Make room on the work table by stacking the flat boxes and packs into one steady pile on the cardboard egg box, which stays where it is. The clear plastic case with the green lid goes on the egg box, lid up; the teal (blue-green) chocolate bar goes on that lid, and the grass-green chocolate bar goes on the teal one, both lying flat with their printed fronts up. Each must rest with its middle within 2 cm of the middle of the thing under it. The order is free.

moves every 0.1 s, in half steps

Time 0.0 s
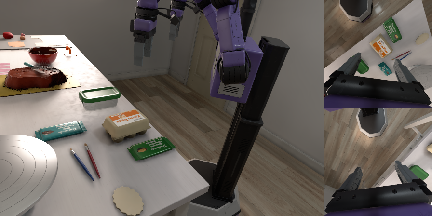C529 R520560530500600500480500402094e559517604 L490561433500600500480500402094e558504483

hold
R502500505 L501504507499504497500
R502500513 L500510516498508495500
R506500526 L501520532497520489500
R509500543 L500530547495532484500
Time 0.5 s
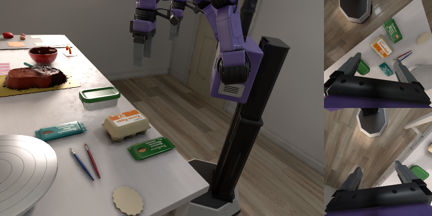C529 R520560532500600500480500402094e560517605 L490563435502600499477500403094e557504484

R513500561 L498540560491546475500e493506512
R515500578 L494546567486558470500e490508510
R518500589 L489548567483568468500e492502498
R519500596 L487550563480574469500e493498487
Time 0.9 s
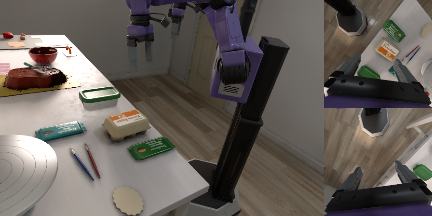C529 R522560542500600500480500402094e564518614 L489569445515598490451499413094e556505486

R521498597 L485552558478578470500e494494477
R521500597 L483556557474580472500e492494473
R520500590 L482562559471580478500e491496475
R518500582 L480568562469580481500e487500482
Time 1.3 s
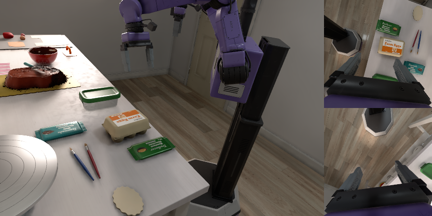C529 R525560557500600499480499402094e572521626 L487578454522592469419500441094e555505483

R514500564 L481572565467580485500e484504492
R511500547 L479574566465580488500e478508495
R507500529 L479576566465580493500e473510495
R503500515 L475576568466580496500e470514502
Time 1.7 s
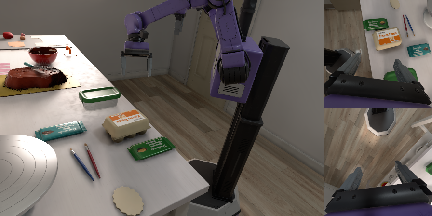C529 R527560566500600500480500402094e577523632 L484589464511583445402500481094e551506482

L474576570464580499500e465518506
L471574571464580504500e463522514
L468574569464580508500e459526517
L463572564466580513500e454532514
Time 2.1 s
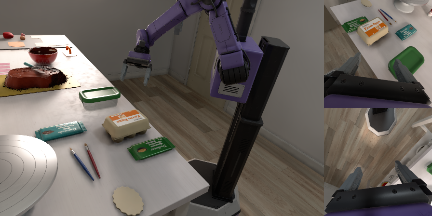C529 R527560567500600500480500402094e578523632 L479601475483570431403500524094e546509483

L458570557466580516500e453536516
L451568549469578520500e450542517
L444566536470576522500e449546518
L443566526473570524500e446552521
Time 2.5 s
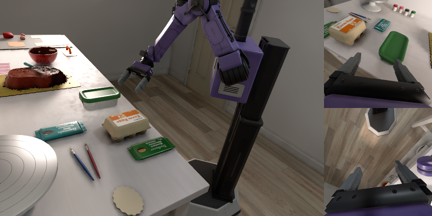C529 R527560567500600500480500402094e578523632 L472612483449554434421500561094e538515486

L448562520476560524500e448554520
L458558514482546520500e448554513
L471548507487532516500e457548509
L481536501493518512500
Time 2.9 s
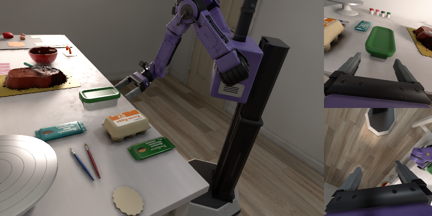C529 R527560567500600500480500402094e578523632 L465621486426541446441500581094e530523488

L490522497
hold
hold
hold
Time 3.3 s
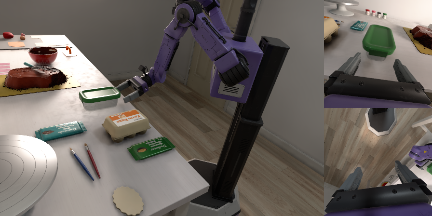C529 R527560567500600500480500402094e577523632 L464624485423538449444500583094e528526489

hold
hold
L500500500
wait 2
L496504495497500501500e491508495
L488510489496500503500e482516491
L476516478495500504500e475524487
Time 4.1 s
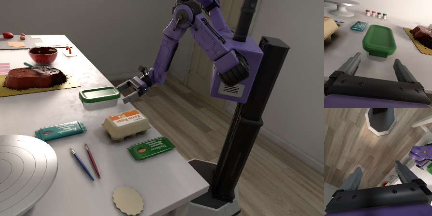C529 R527560567500600500480500402094e578523632 L463625485423537448444500583094e527527489

L464520470
L454520464497500505500
L446516460
L449510464
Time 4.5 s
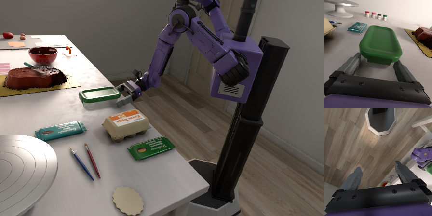C529 R527560567500600500480500402094e578523632 L456628479422534447444500583094e523531487

L453504468
L465500477
L475500482
L487500491
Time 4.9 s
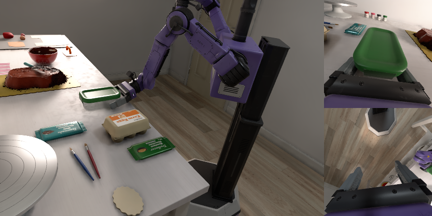C529 R527560567500600500480500402094e578523632 L450628475422534447444500583094e521533484

hold
hold
hold
L500500500500500500482
hold
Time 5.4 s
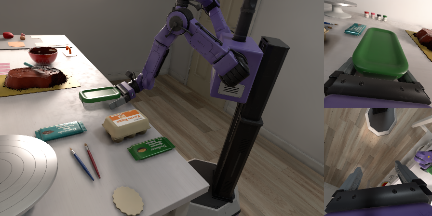C529 R527560567500600500480500402094e578523632 L450628475422534447444500583094e520533484

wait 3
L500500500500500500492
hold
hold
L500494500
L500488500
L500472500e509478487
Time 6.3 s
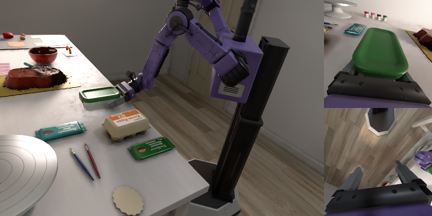C529 R527560567500600500480500402094e578523632 L450628475422534447444500583083e521533483

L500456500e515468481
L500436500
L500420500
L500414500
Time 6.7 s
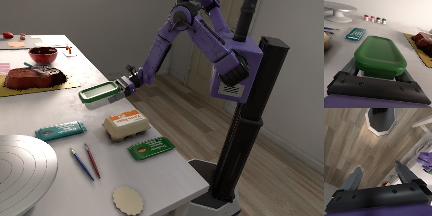C529 R527560567500600500480500402094e577523632 L450620475422534448444500583084e524527480

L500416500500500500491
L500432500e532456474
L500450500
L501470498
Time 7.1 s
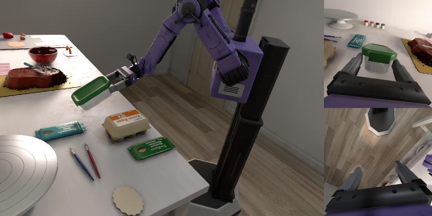C529 R527560567500600500480500402094e578523632 L450608475422534448444500583085e529519477

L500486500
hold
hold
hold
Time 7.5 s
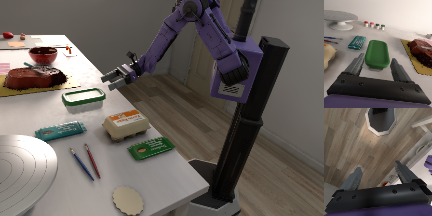C529 R527560567500600500480500402094e577523632 L450606475422534448444500583075e530518476

hold
hold
L500508500500500500519
L502520501501500498500
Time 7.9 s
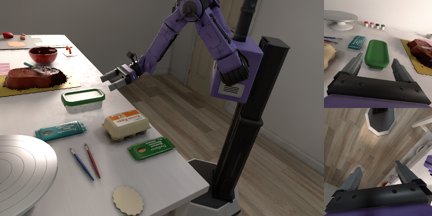C529 R527560567500600500480500402094e577523632 L450607475422534448444500583094e530518476

L503540504
L503558506502498496500
L505570507502498496500e467542519
L505574507503498495500
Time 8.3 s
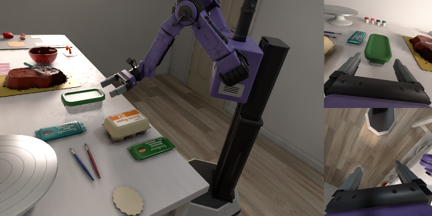C529 R527560567500600500480500402094e577523632 L450616476423536447444500583094e527523479

L504562505
L503546504
L503526504501498498500
L502514501
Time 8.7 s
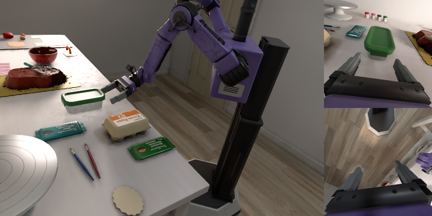C529 R527560567500600500480500402094e578523632 L451623477424537447443501582094e523528481

hold
hold
L500500500
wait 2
L495502497
L490508493499500502500
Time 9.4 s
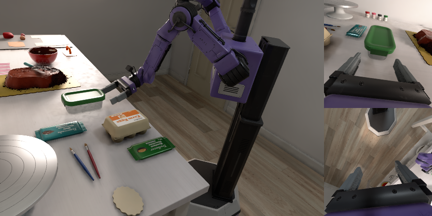C529 R527560567500600500480500402094e578523632 L451623477424537447443501582094e523528481

L479516484498500504500
L469522477497500505500
L459524471
L452522467498500504500
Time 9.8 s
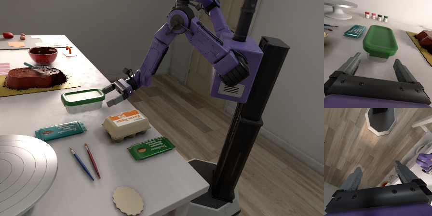C529 R527560567500600500480500402094e578523632 L446626474423535446443500582094e520532481

L449516464e476528476
L451510465e478524473
L456504468
L462502473
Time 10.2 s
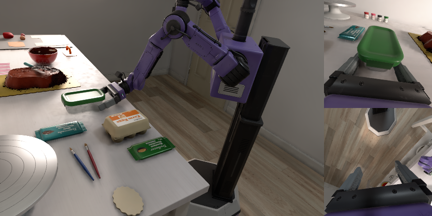C529 R527560567500600500480500402094e578523632 L439628468423534446442500582094e517536478

L472500480
L482500486
L490500493
L495500497502500501500
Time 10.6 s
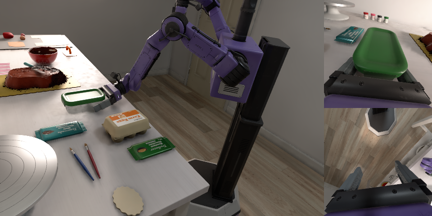C529 R527560567500600500480500402094e577523632 L435628466423534446442500582094e516537476

hold
hold
hold
L500500500500500500481
hold
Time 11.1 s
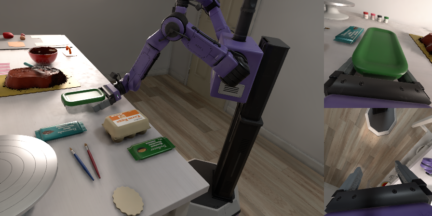C529 R527560567500600500480500402094e577523632 L435628466423535446442500582086e516538476

hold
hold
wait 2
L502494501500500500490
L502488501
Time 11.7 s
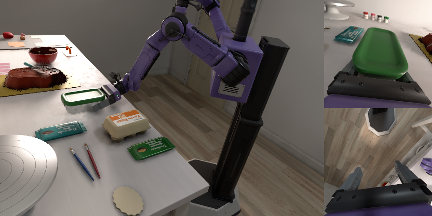C529 R527560567500600500480500402094e577523632 L435628466423535446442500582083e516537476

L500472500
L500456500
L500436500e524456485
L502420501e531446480
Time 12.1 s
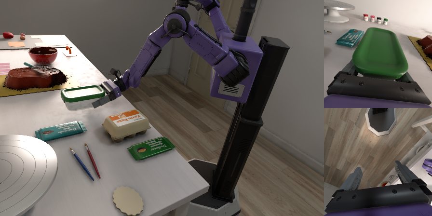C529 R527560567500600500480500402094e577523632 L435623466423535446443500582083e518533475

L500412500e535444478
L501416498e535448480
L501430498497500501500e529458484
L501450498e522470489
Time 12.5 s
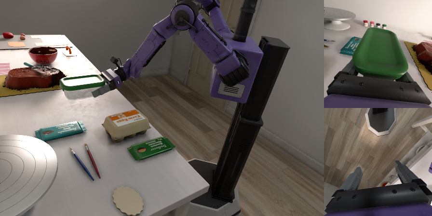C529 R527560567500600500480500402094e577523632 L435610466423535446443500582083e523525472

L500470500
hold
hold
hold
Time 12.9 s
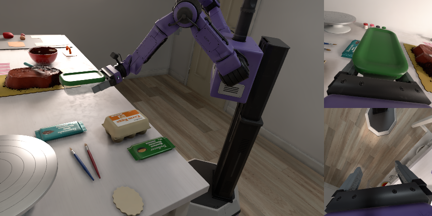C529 R527560567500600500480500402094e577523632 L435606466423534446442500582083e525523471

hold
L510498494
L519498485500496500500
L537498472500492500500
L556498459500488500500
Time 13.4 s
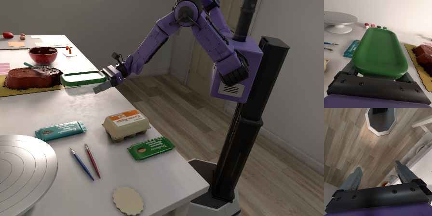C529 R527560567500600500480500402094e577523632 L437606464424534445441500581083e526522471

L579500445500484500500e526472494
L595500433500480500500e530468491
L606502425500476500500e532468490
L610502421500474500500e534468491
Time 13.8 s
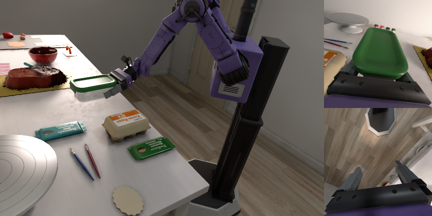C529 R527560567500600500480500402094e577523632 L450606455429534438434500575083e530517469

L613500420500474500500e535470494
L613500420499474502500e535472494
L612500422499474502500
L608502424500476500500
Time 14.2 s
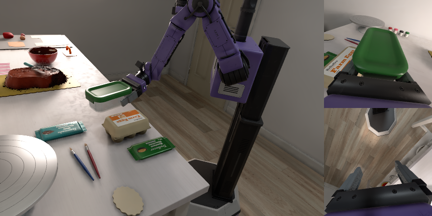C529 R527560567500600500480500402094e577523632 L467607442438534430425499566083e536512468

L595506433500478500500
L580512443498482499500e511492497
L558516459498486499500e497500501
L539518473
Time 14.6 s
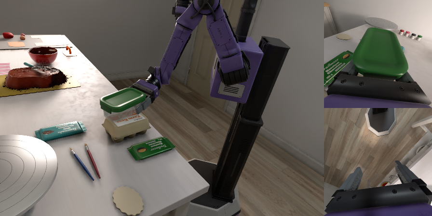C529 R527560567500600500480500402094e577523632 L481608433445534424419500558083e538510468

L521518486500494500500
L510514494
hold
hold
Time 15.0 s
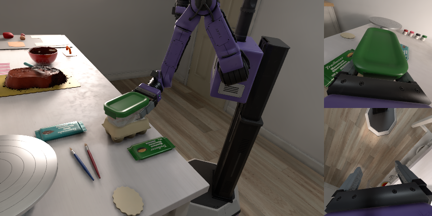C529 R527560567500600500480500402094e577523632 L483611431447534422417500556083e537511468

hold
L500500500500500500511
hold
hold
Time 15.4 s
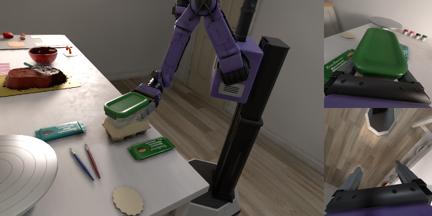C529 R527560567500600500480500402094e577523632 L483611431447534422417500556094e537512469

hold
L503500506
L509498514
L517494527497500501500
L528486542
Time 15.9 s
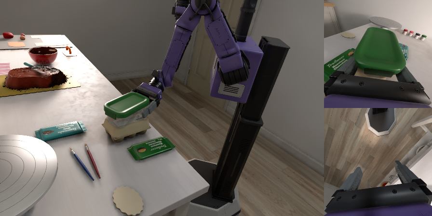C529 R527560567500600500480500402094e577523632 L485610434447534422417500556094e537511470

L540476560497496501500e535484537
L548464576500494500500e550474534
L541450581503490499500e560468519
L525440577506488497500e564464498
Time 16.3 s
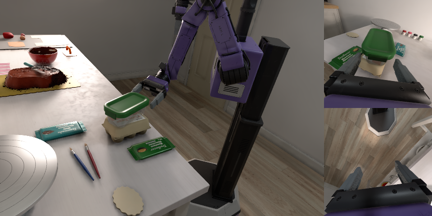C529 R527560567500600500480500402094e577523632 L491605445450534420415500553094e544508475

L490430561510488494500e555468468
L456426544515490490500e539474444
L416432521520494488500e514486419
L389440500523500487500e492500400
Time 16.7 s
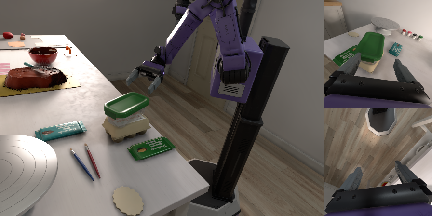C529 R528560567500600500480500402094e578523632 L485594452456543421413500549094e551503469

L372458477526508485500
L366476458530514482500
L366496442534520479500
L367514431537522477500
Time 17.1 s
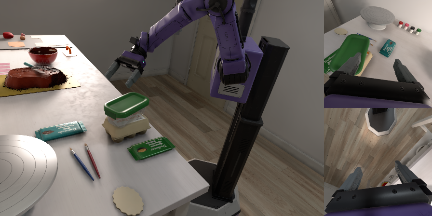C529 R527560567500600500480500402094e578523632 L464590446456559432416501555094e546507450

L369528423539526473500e454578360
L372538421537528472500e451592372
L378552419538530471500
L384564420538530468500
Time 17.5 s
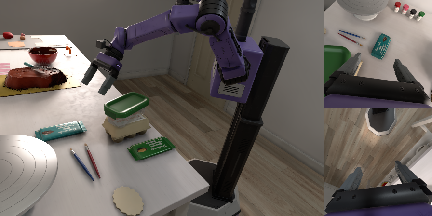C529 R527560567500600500480500402094e578523632 L444596435460578453425501566094e538519430

L392578422536532467500
L402590425534532466500
L412600431531532467500
L425602437528530469500
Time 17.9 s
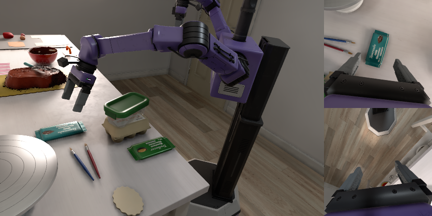C529 R527560567500600500480500402094e578523632 L429609423471592474437502578094e527537424

L442594451522524476500
L458584464516518483500
L476564481510512490500
L487546491
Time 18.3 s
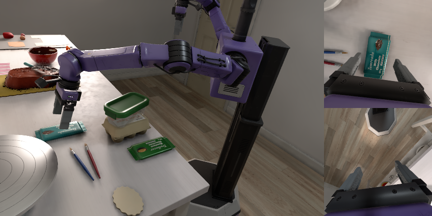C529 R527560567500600500480500402094e577523632 L422622417478596485445501583094e517553429

L495526497
hold
hold
hold
hold
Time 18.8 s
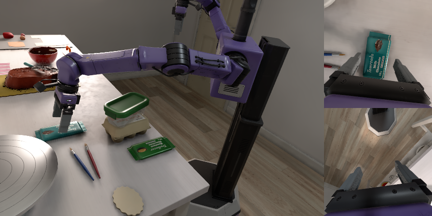C529 R527560567500600500480500402094e577523632 L422624417479597486446500584094e516555430

L500504500
L501510498
L502520496
L502528496
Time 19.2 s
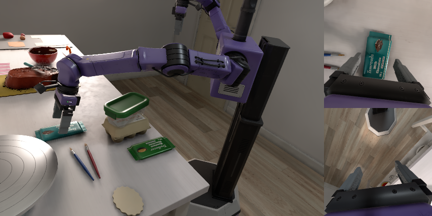C529 R527560567500600500480500402094e577523632 L422626417479597486446500584094e516556430

L502532496
L501530498
L501524498
L500518500
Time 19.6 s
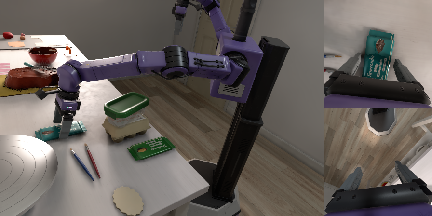C529 R527560567500600500480500402094e577523632 L422630417479597486446501584094e516558430

L500510500
L500504500501500503500
hold
hold
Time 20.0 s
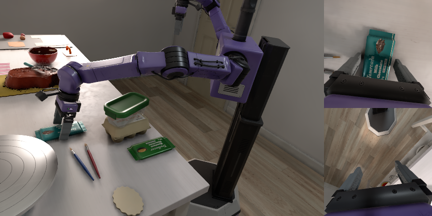C529 R527560567500600500480500402094e577523632 L422631417478596486446500584094e516558430

hold
L500500500500500500478
hold
hold
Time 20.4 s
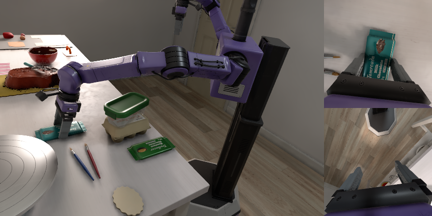C529 R527560567500600500480500402094e577523632 L422631417478596486446500584075e516558430

hold
hold
L501500503500500500496
hold
hold
L500500500
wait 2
L500494500
L502486501500498500500
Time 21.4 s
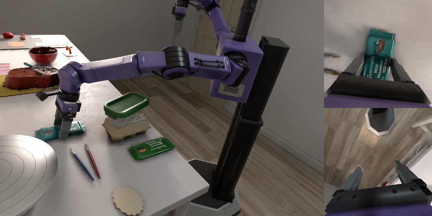C529 R527560567500600500480500402094e577523632 L422631417478596486446500584075e516558430

L507468504500494500500
L513448509501488498500
L526424516501484498500e523450483
L537402520501478498500e533438477
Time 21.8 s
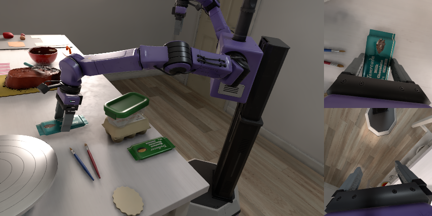C529 R527560567500600500480500402094e577523632 L424623418479597485441500580075e517553428

L550386520501476498500
L560378519499476497500
L571376515499478497500
L579380513498482499500
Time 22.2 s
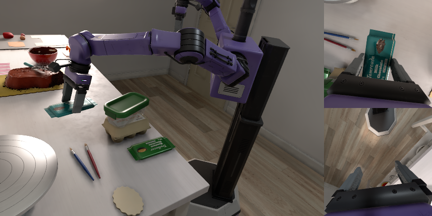C529 R527560567500600500480500402094e577523632 L433605421481597482431500572075e525542424

L590394510500484500500
L602412509500486500500
L617436510501488498500e596464440
L628458514499488497500e600480436
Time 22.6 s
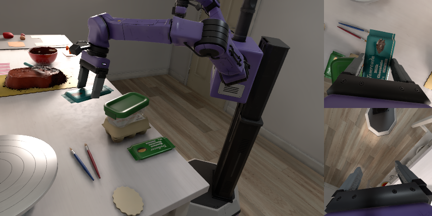C529 R527560567500600500480500402094e577523632 L449591423482596481426499567075e539532416

L626478515499488497500
L619494516499488497500e581520437
L610504515500488496500e561582419
L602510513499486497500e542634413
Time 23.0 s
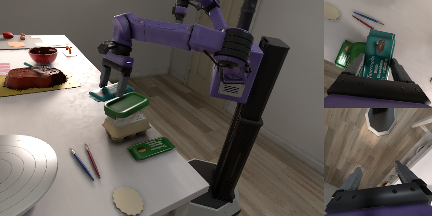C529 R528560567500600500480500402094e577523632 L468590425484597480422500562075e553535405

L592512511500486500500e529652425
L571510504499486502500e519624451
L551508502500488500500e512586473
L530506503498492499500e504546488
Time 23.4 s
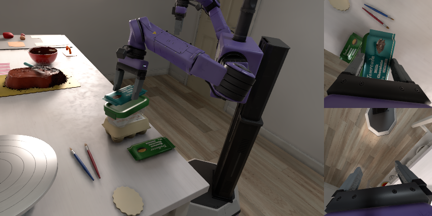C529 R527560567500600500480500402094e578523632 L479592426485597479418500557075e556555395

L515504501e503520495
hold
hold
hold
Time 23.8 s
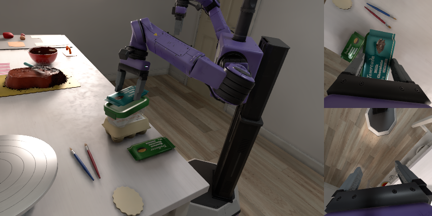C529 R527560567500600500480500402094e578523632 L480592426486596478417500556075e557558395

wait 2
L500502500
L500508500
L502518501500502500500
L502524501
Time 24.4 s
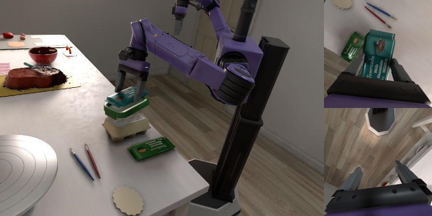C529 R527560567500600500480500402094e578523632 L480593426486596478417500556075e557558394

L502524501e500528496
L502518501
L500512500
L500506500500500500513
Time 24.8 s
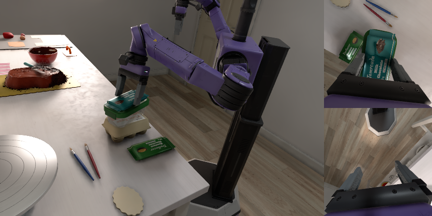C529 R527560567500600500480500402094e577523632 L480597426485597478417500556075e557562394

hold
hold
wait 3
L502492501
L504482500e498508499
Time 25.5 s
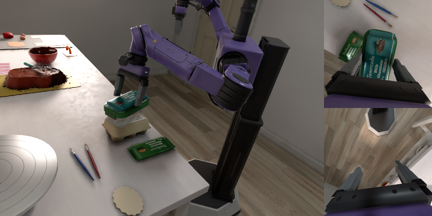C529 R527560567500600500480500402094e577523632 L480597426486597478417500556088e557562394

L513466498502502501500
L523456494503506499500
L542452481506510497500
Re498500499 L561458467507514495500e532558487
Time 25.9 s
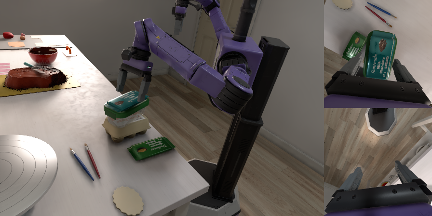C529 R527560567500600500480500402094e578523632 L483591426485597480419500558088e558565393

L576480447511518492500e548580487
L586502432512520490503e571580486
L591528424514520487500e587574490
L595550419515522485500e603564494
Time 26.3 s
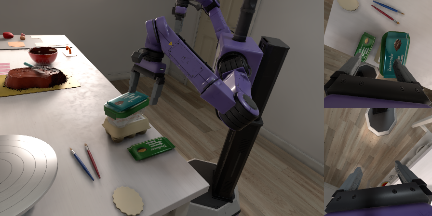C529 R527560567500600500480500402094e577523632 L495590417488598488425499566091e567578391

L586574428514524482500e599560501
L570598442514526482500e588564509
L545616463511528483500e568562513
L518628483509528487500e546556516
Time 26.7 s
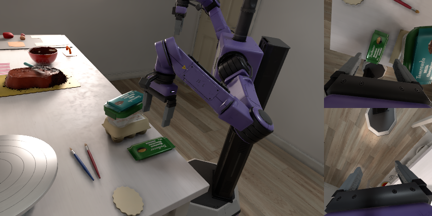C529 R528560567500600500480500402094e577523632 L507603407495600497435499576091e581588392

L502626496507524490500e528546515
L491612504503520495500e518534512
L491586504502514496500
L495560504
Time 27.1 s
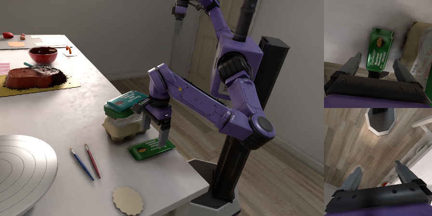C529 R527560567500600500480500402094e577523632 L506621407500600500444500583091e585594394

L498536504
L499518502
hold
hold
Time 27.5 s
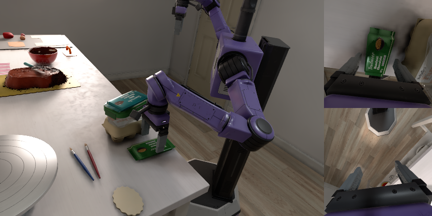C529 R527560567500600500480500402094e577523632 L506625407500600500445500584091e585596395

hold
L500506500
L502514501
L502526501
L503534499
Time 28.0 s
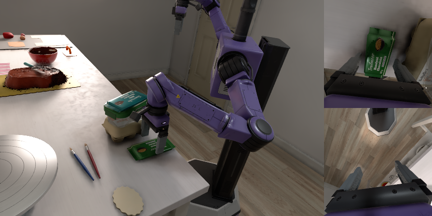C529 R527560567500600500480500402094e577523632 L506627407500600500445500584091e585597395

L501534498
L500528500
hold
hold
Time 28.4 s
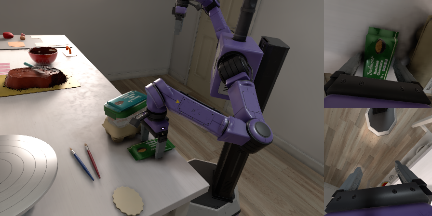C529 R527560567500600500480500402094e577523632 L506632407500600500445500584091e586600397

hold
hold
L500500500499500502480
hold
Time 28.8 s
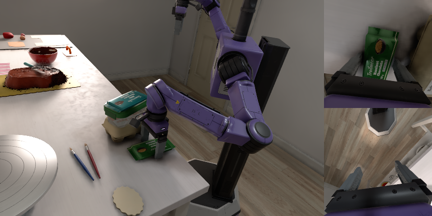C529 R527560567500600500480500402094e577523632 L506632407500600500445500584075e586600397

hold
hold
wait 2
L500494500
L500486500500498500500
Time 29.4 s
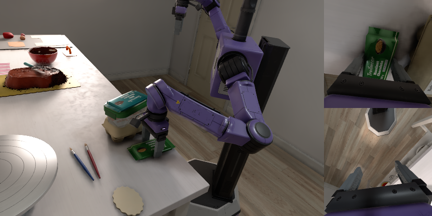C529 R527560567500600500480500402094e577523632 L506632407499600500445500584075e587600397

L501466498501496498500
L499446497501492498500
L498418495502486496500
L497396494502482496500
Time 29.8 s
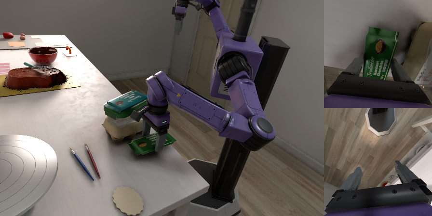C529 R527560567500600500480500402094e577523632 L506623406500600500441500581075e586595395

L493378496502476496500
L490368502502472496500
L481368515501470498500
L470374527500470500500
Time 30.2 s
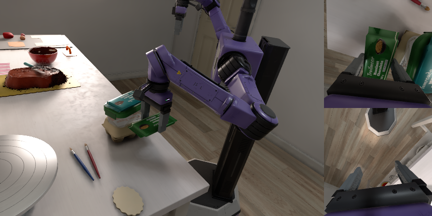C529 R527560567500600500480500402094e577523632 L504603406501600501430500571075e581582391

L452392547499472502500
L438412562497474501500
L420440573496478503500
L411464577496482503500
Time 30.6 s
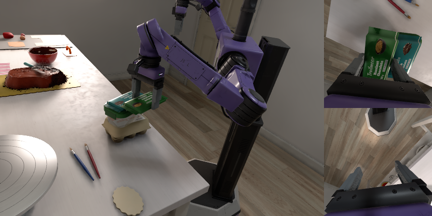C529 R527560567500600500480500402094e577523632 L494590415501600500420501561075e568571391

L411488573
L419502563499492502500
L436510548
L453510534501496503500
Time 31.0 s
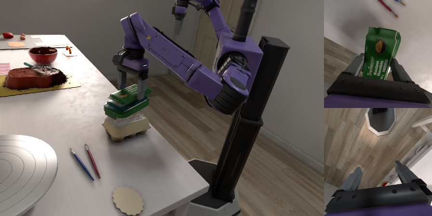C529 R527560567500600500480500402094e577523632 L482590425501600499418501557075e555565394

hold
L486504509
hold
hold
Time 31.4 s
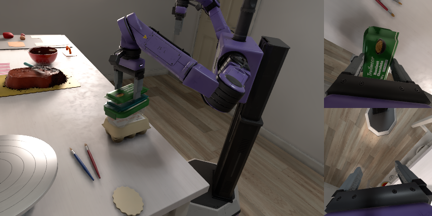C529 R527560567500600500480500402094e577523632 L480591427499600500417500556075e552564395

hold
L500502500
L503506499
L503514499
L503520499
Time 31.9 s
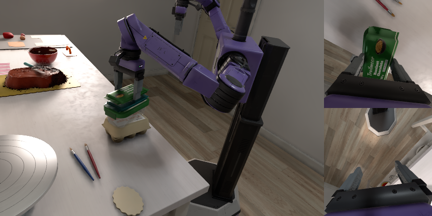C529 R527560567500600500480500402094e577523632 L480592427499600500417500556075e552565395

L500522500
L500518500
hold
L502506501499500497513
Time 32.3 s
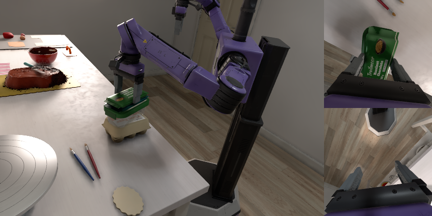C529 R527560567500600500480500402094e577523632 L480595427500600500417500556075e553565395

hold
hold
L500500500500500500500
hold
hold
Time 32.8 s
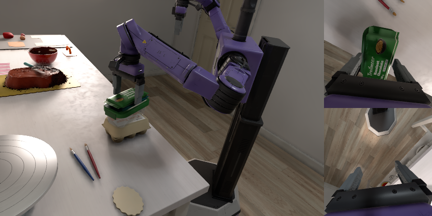C529 R527560567500600500480500402094e577523632 L480595427500600499417501556088e553565395

hold
L500492500
L499482502
L502462501
L504442502
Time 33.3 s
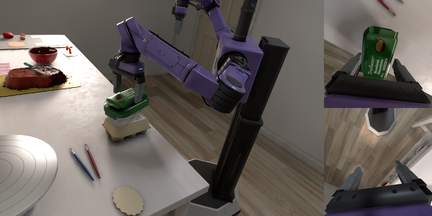C529 R527560567500600500480500402094e577523632 L480593427500600499417501556088e552565395

L507418504
L509400505
L512394504
L512400507
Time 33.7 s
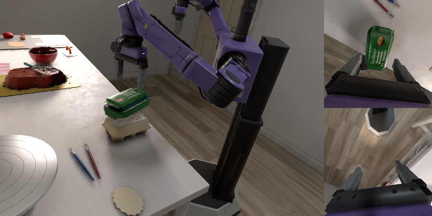C529 R527560567500600500480500402094e577523632 L481579427500600500417500556088e550561397

L511420506
L508442502501500503500
L504466500
L503484499
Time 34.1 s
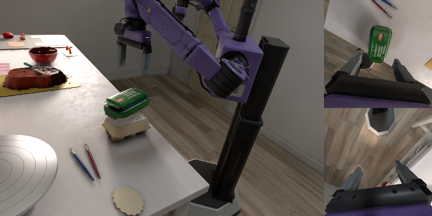C529 R527560567500600500480500402094e577523632 L482568428499600500417500556088e549555398

L501494498500500500500
L500498500
hold
hold
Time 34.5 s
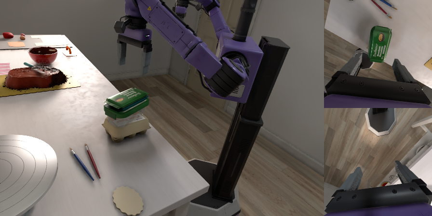C529 R527560567500600500480500402094e577523632 L482567428499600500417500556088e550554398

hold
hold
hold
hold
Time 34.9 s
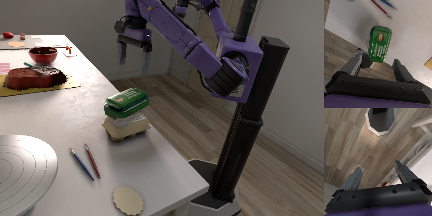C529 R527560567500600500480500402094e577523632 L482567428499600500417500556088e550554398

hold
hold
hold
hold
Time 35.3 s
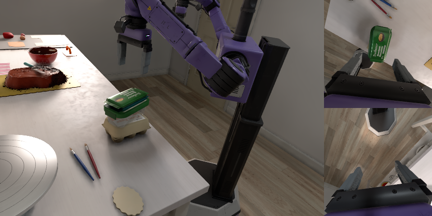C529 R527560567500600500480500402094e577523632 L482567428499600500417500556088e550554398

done
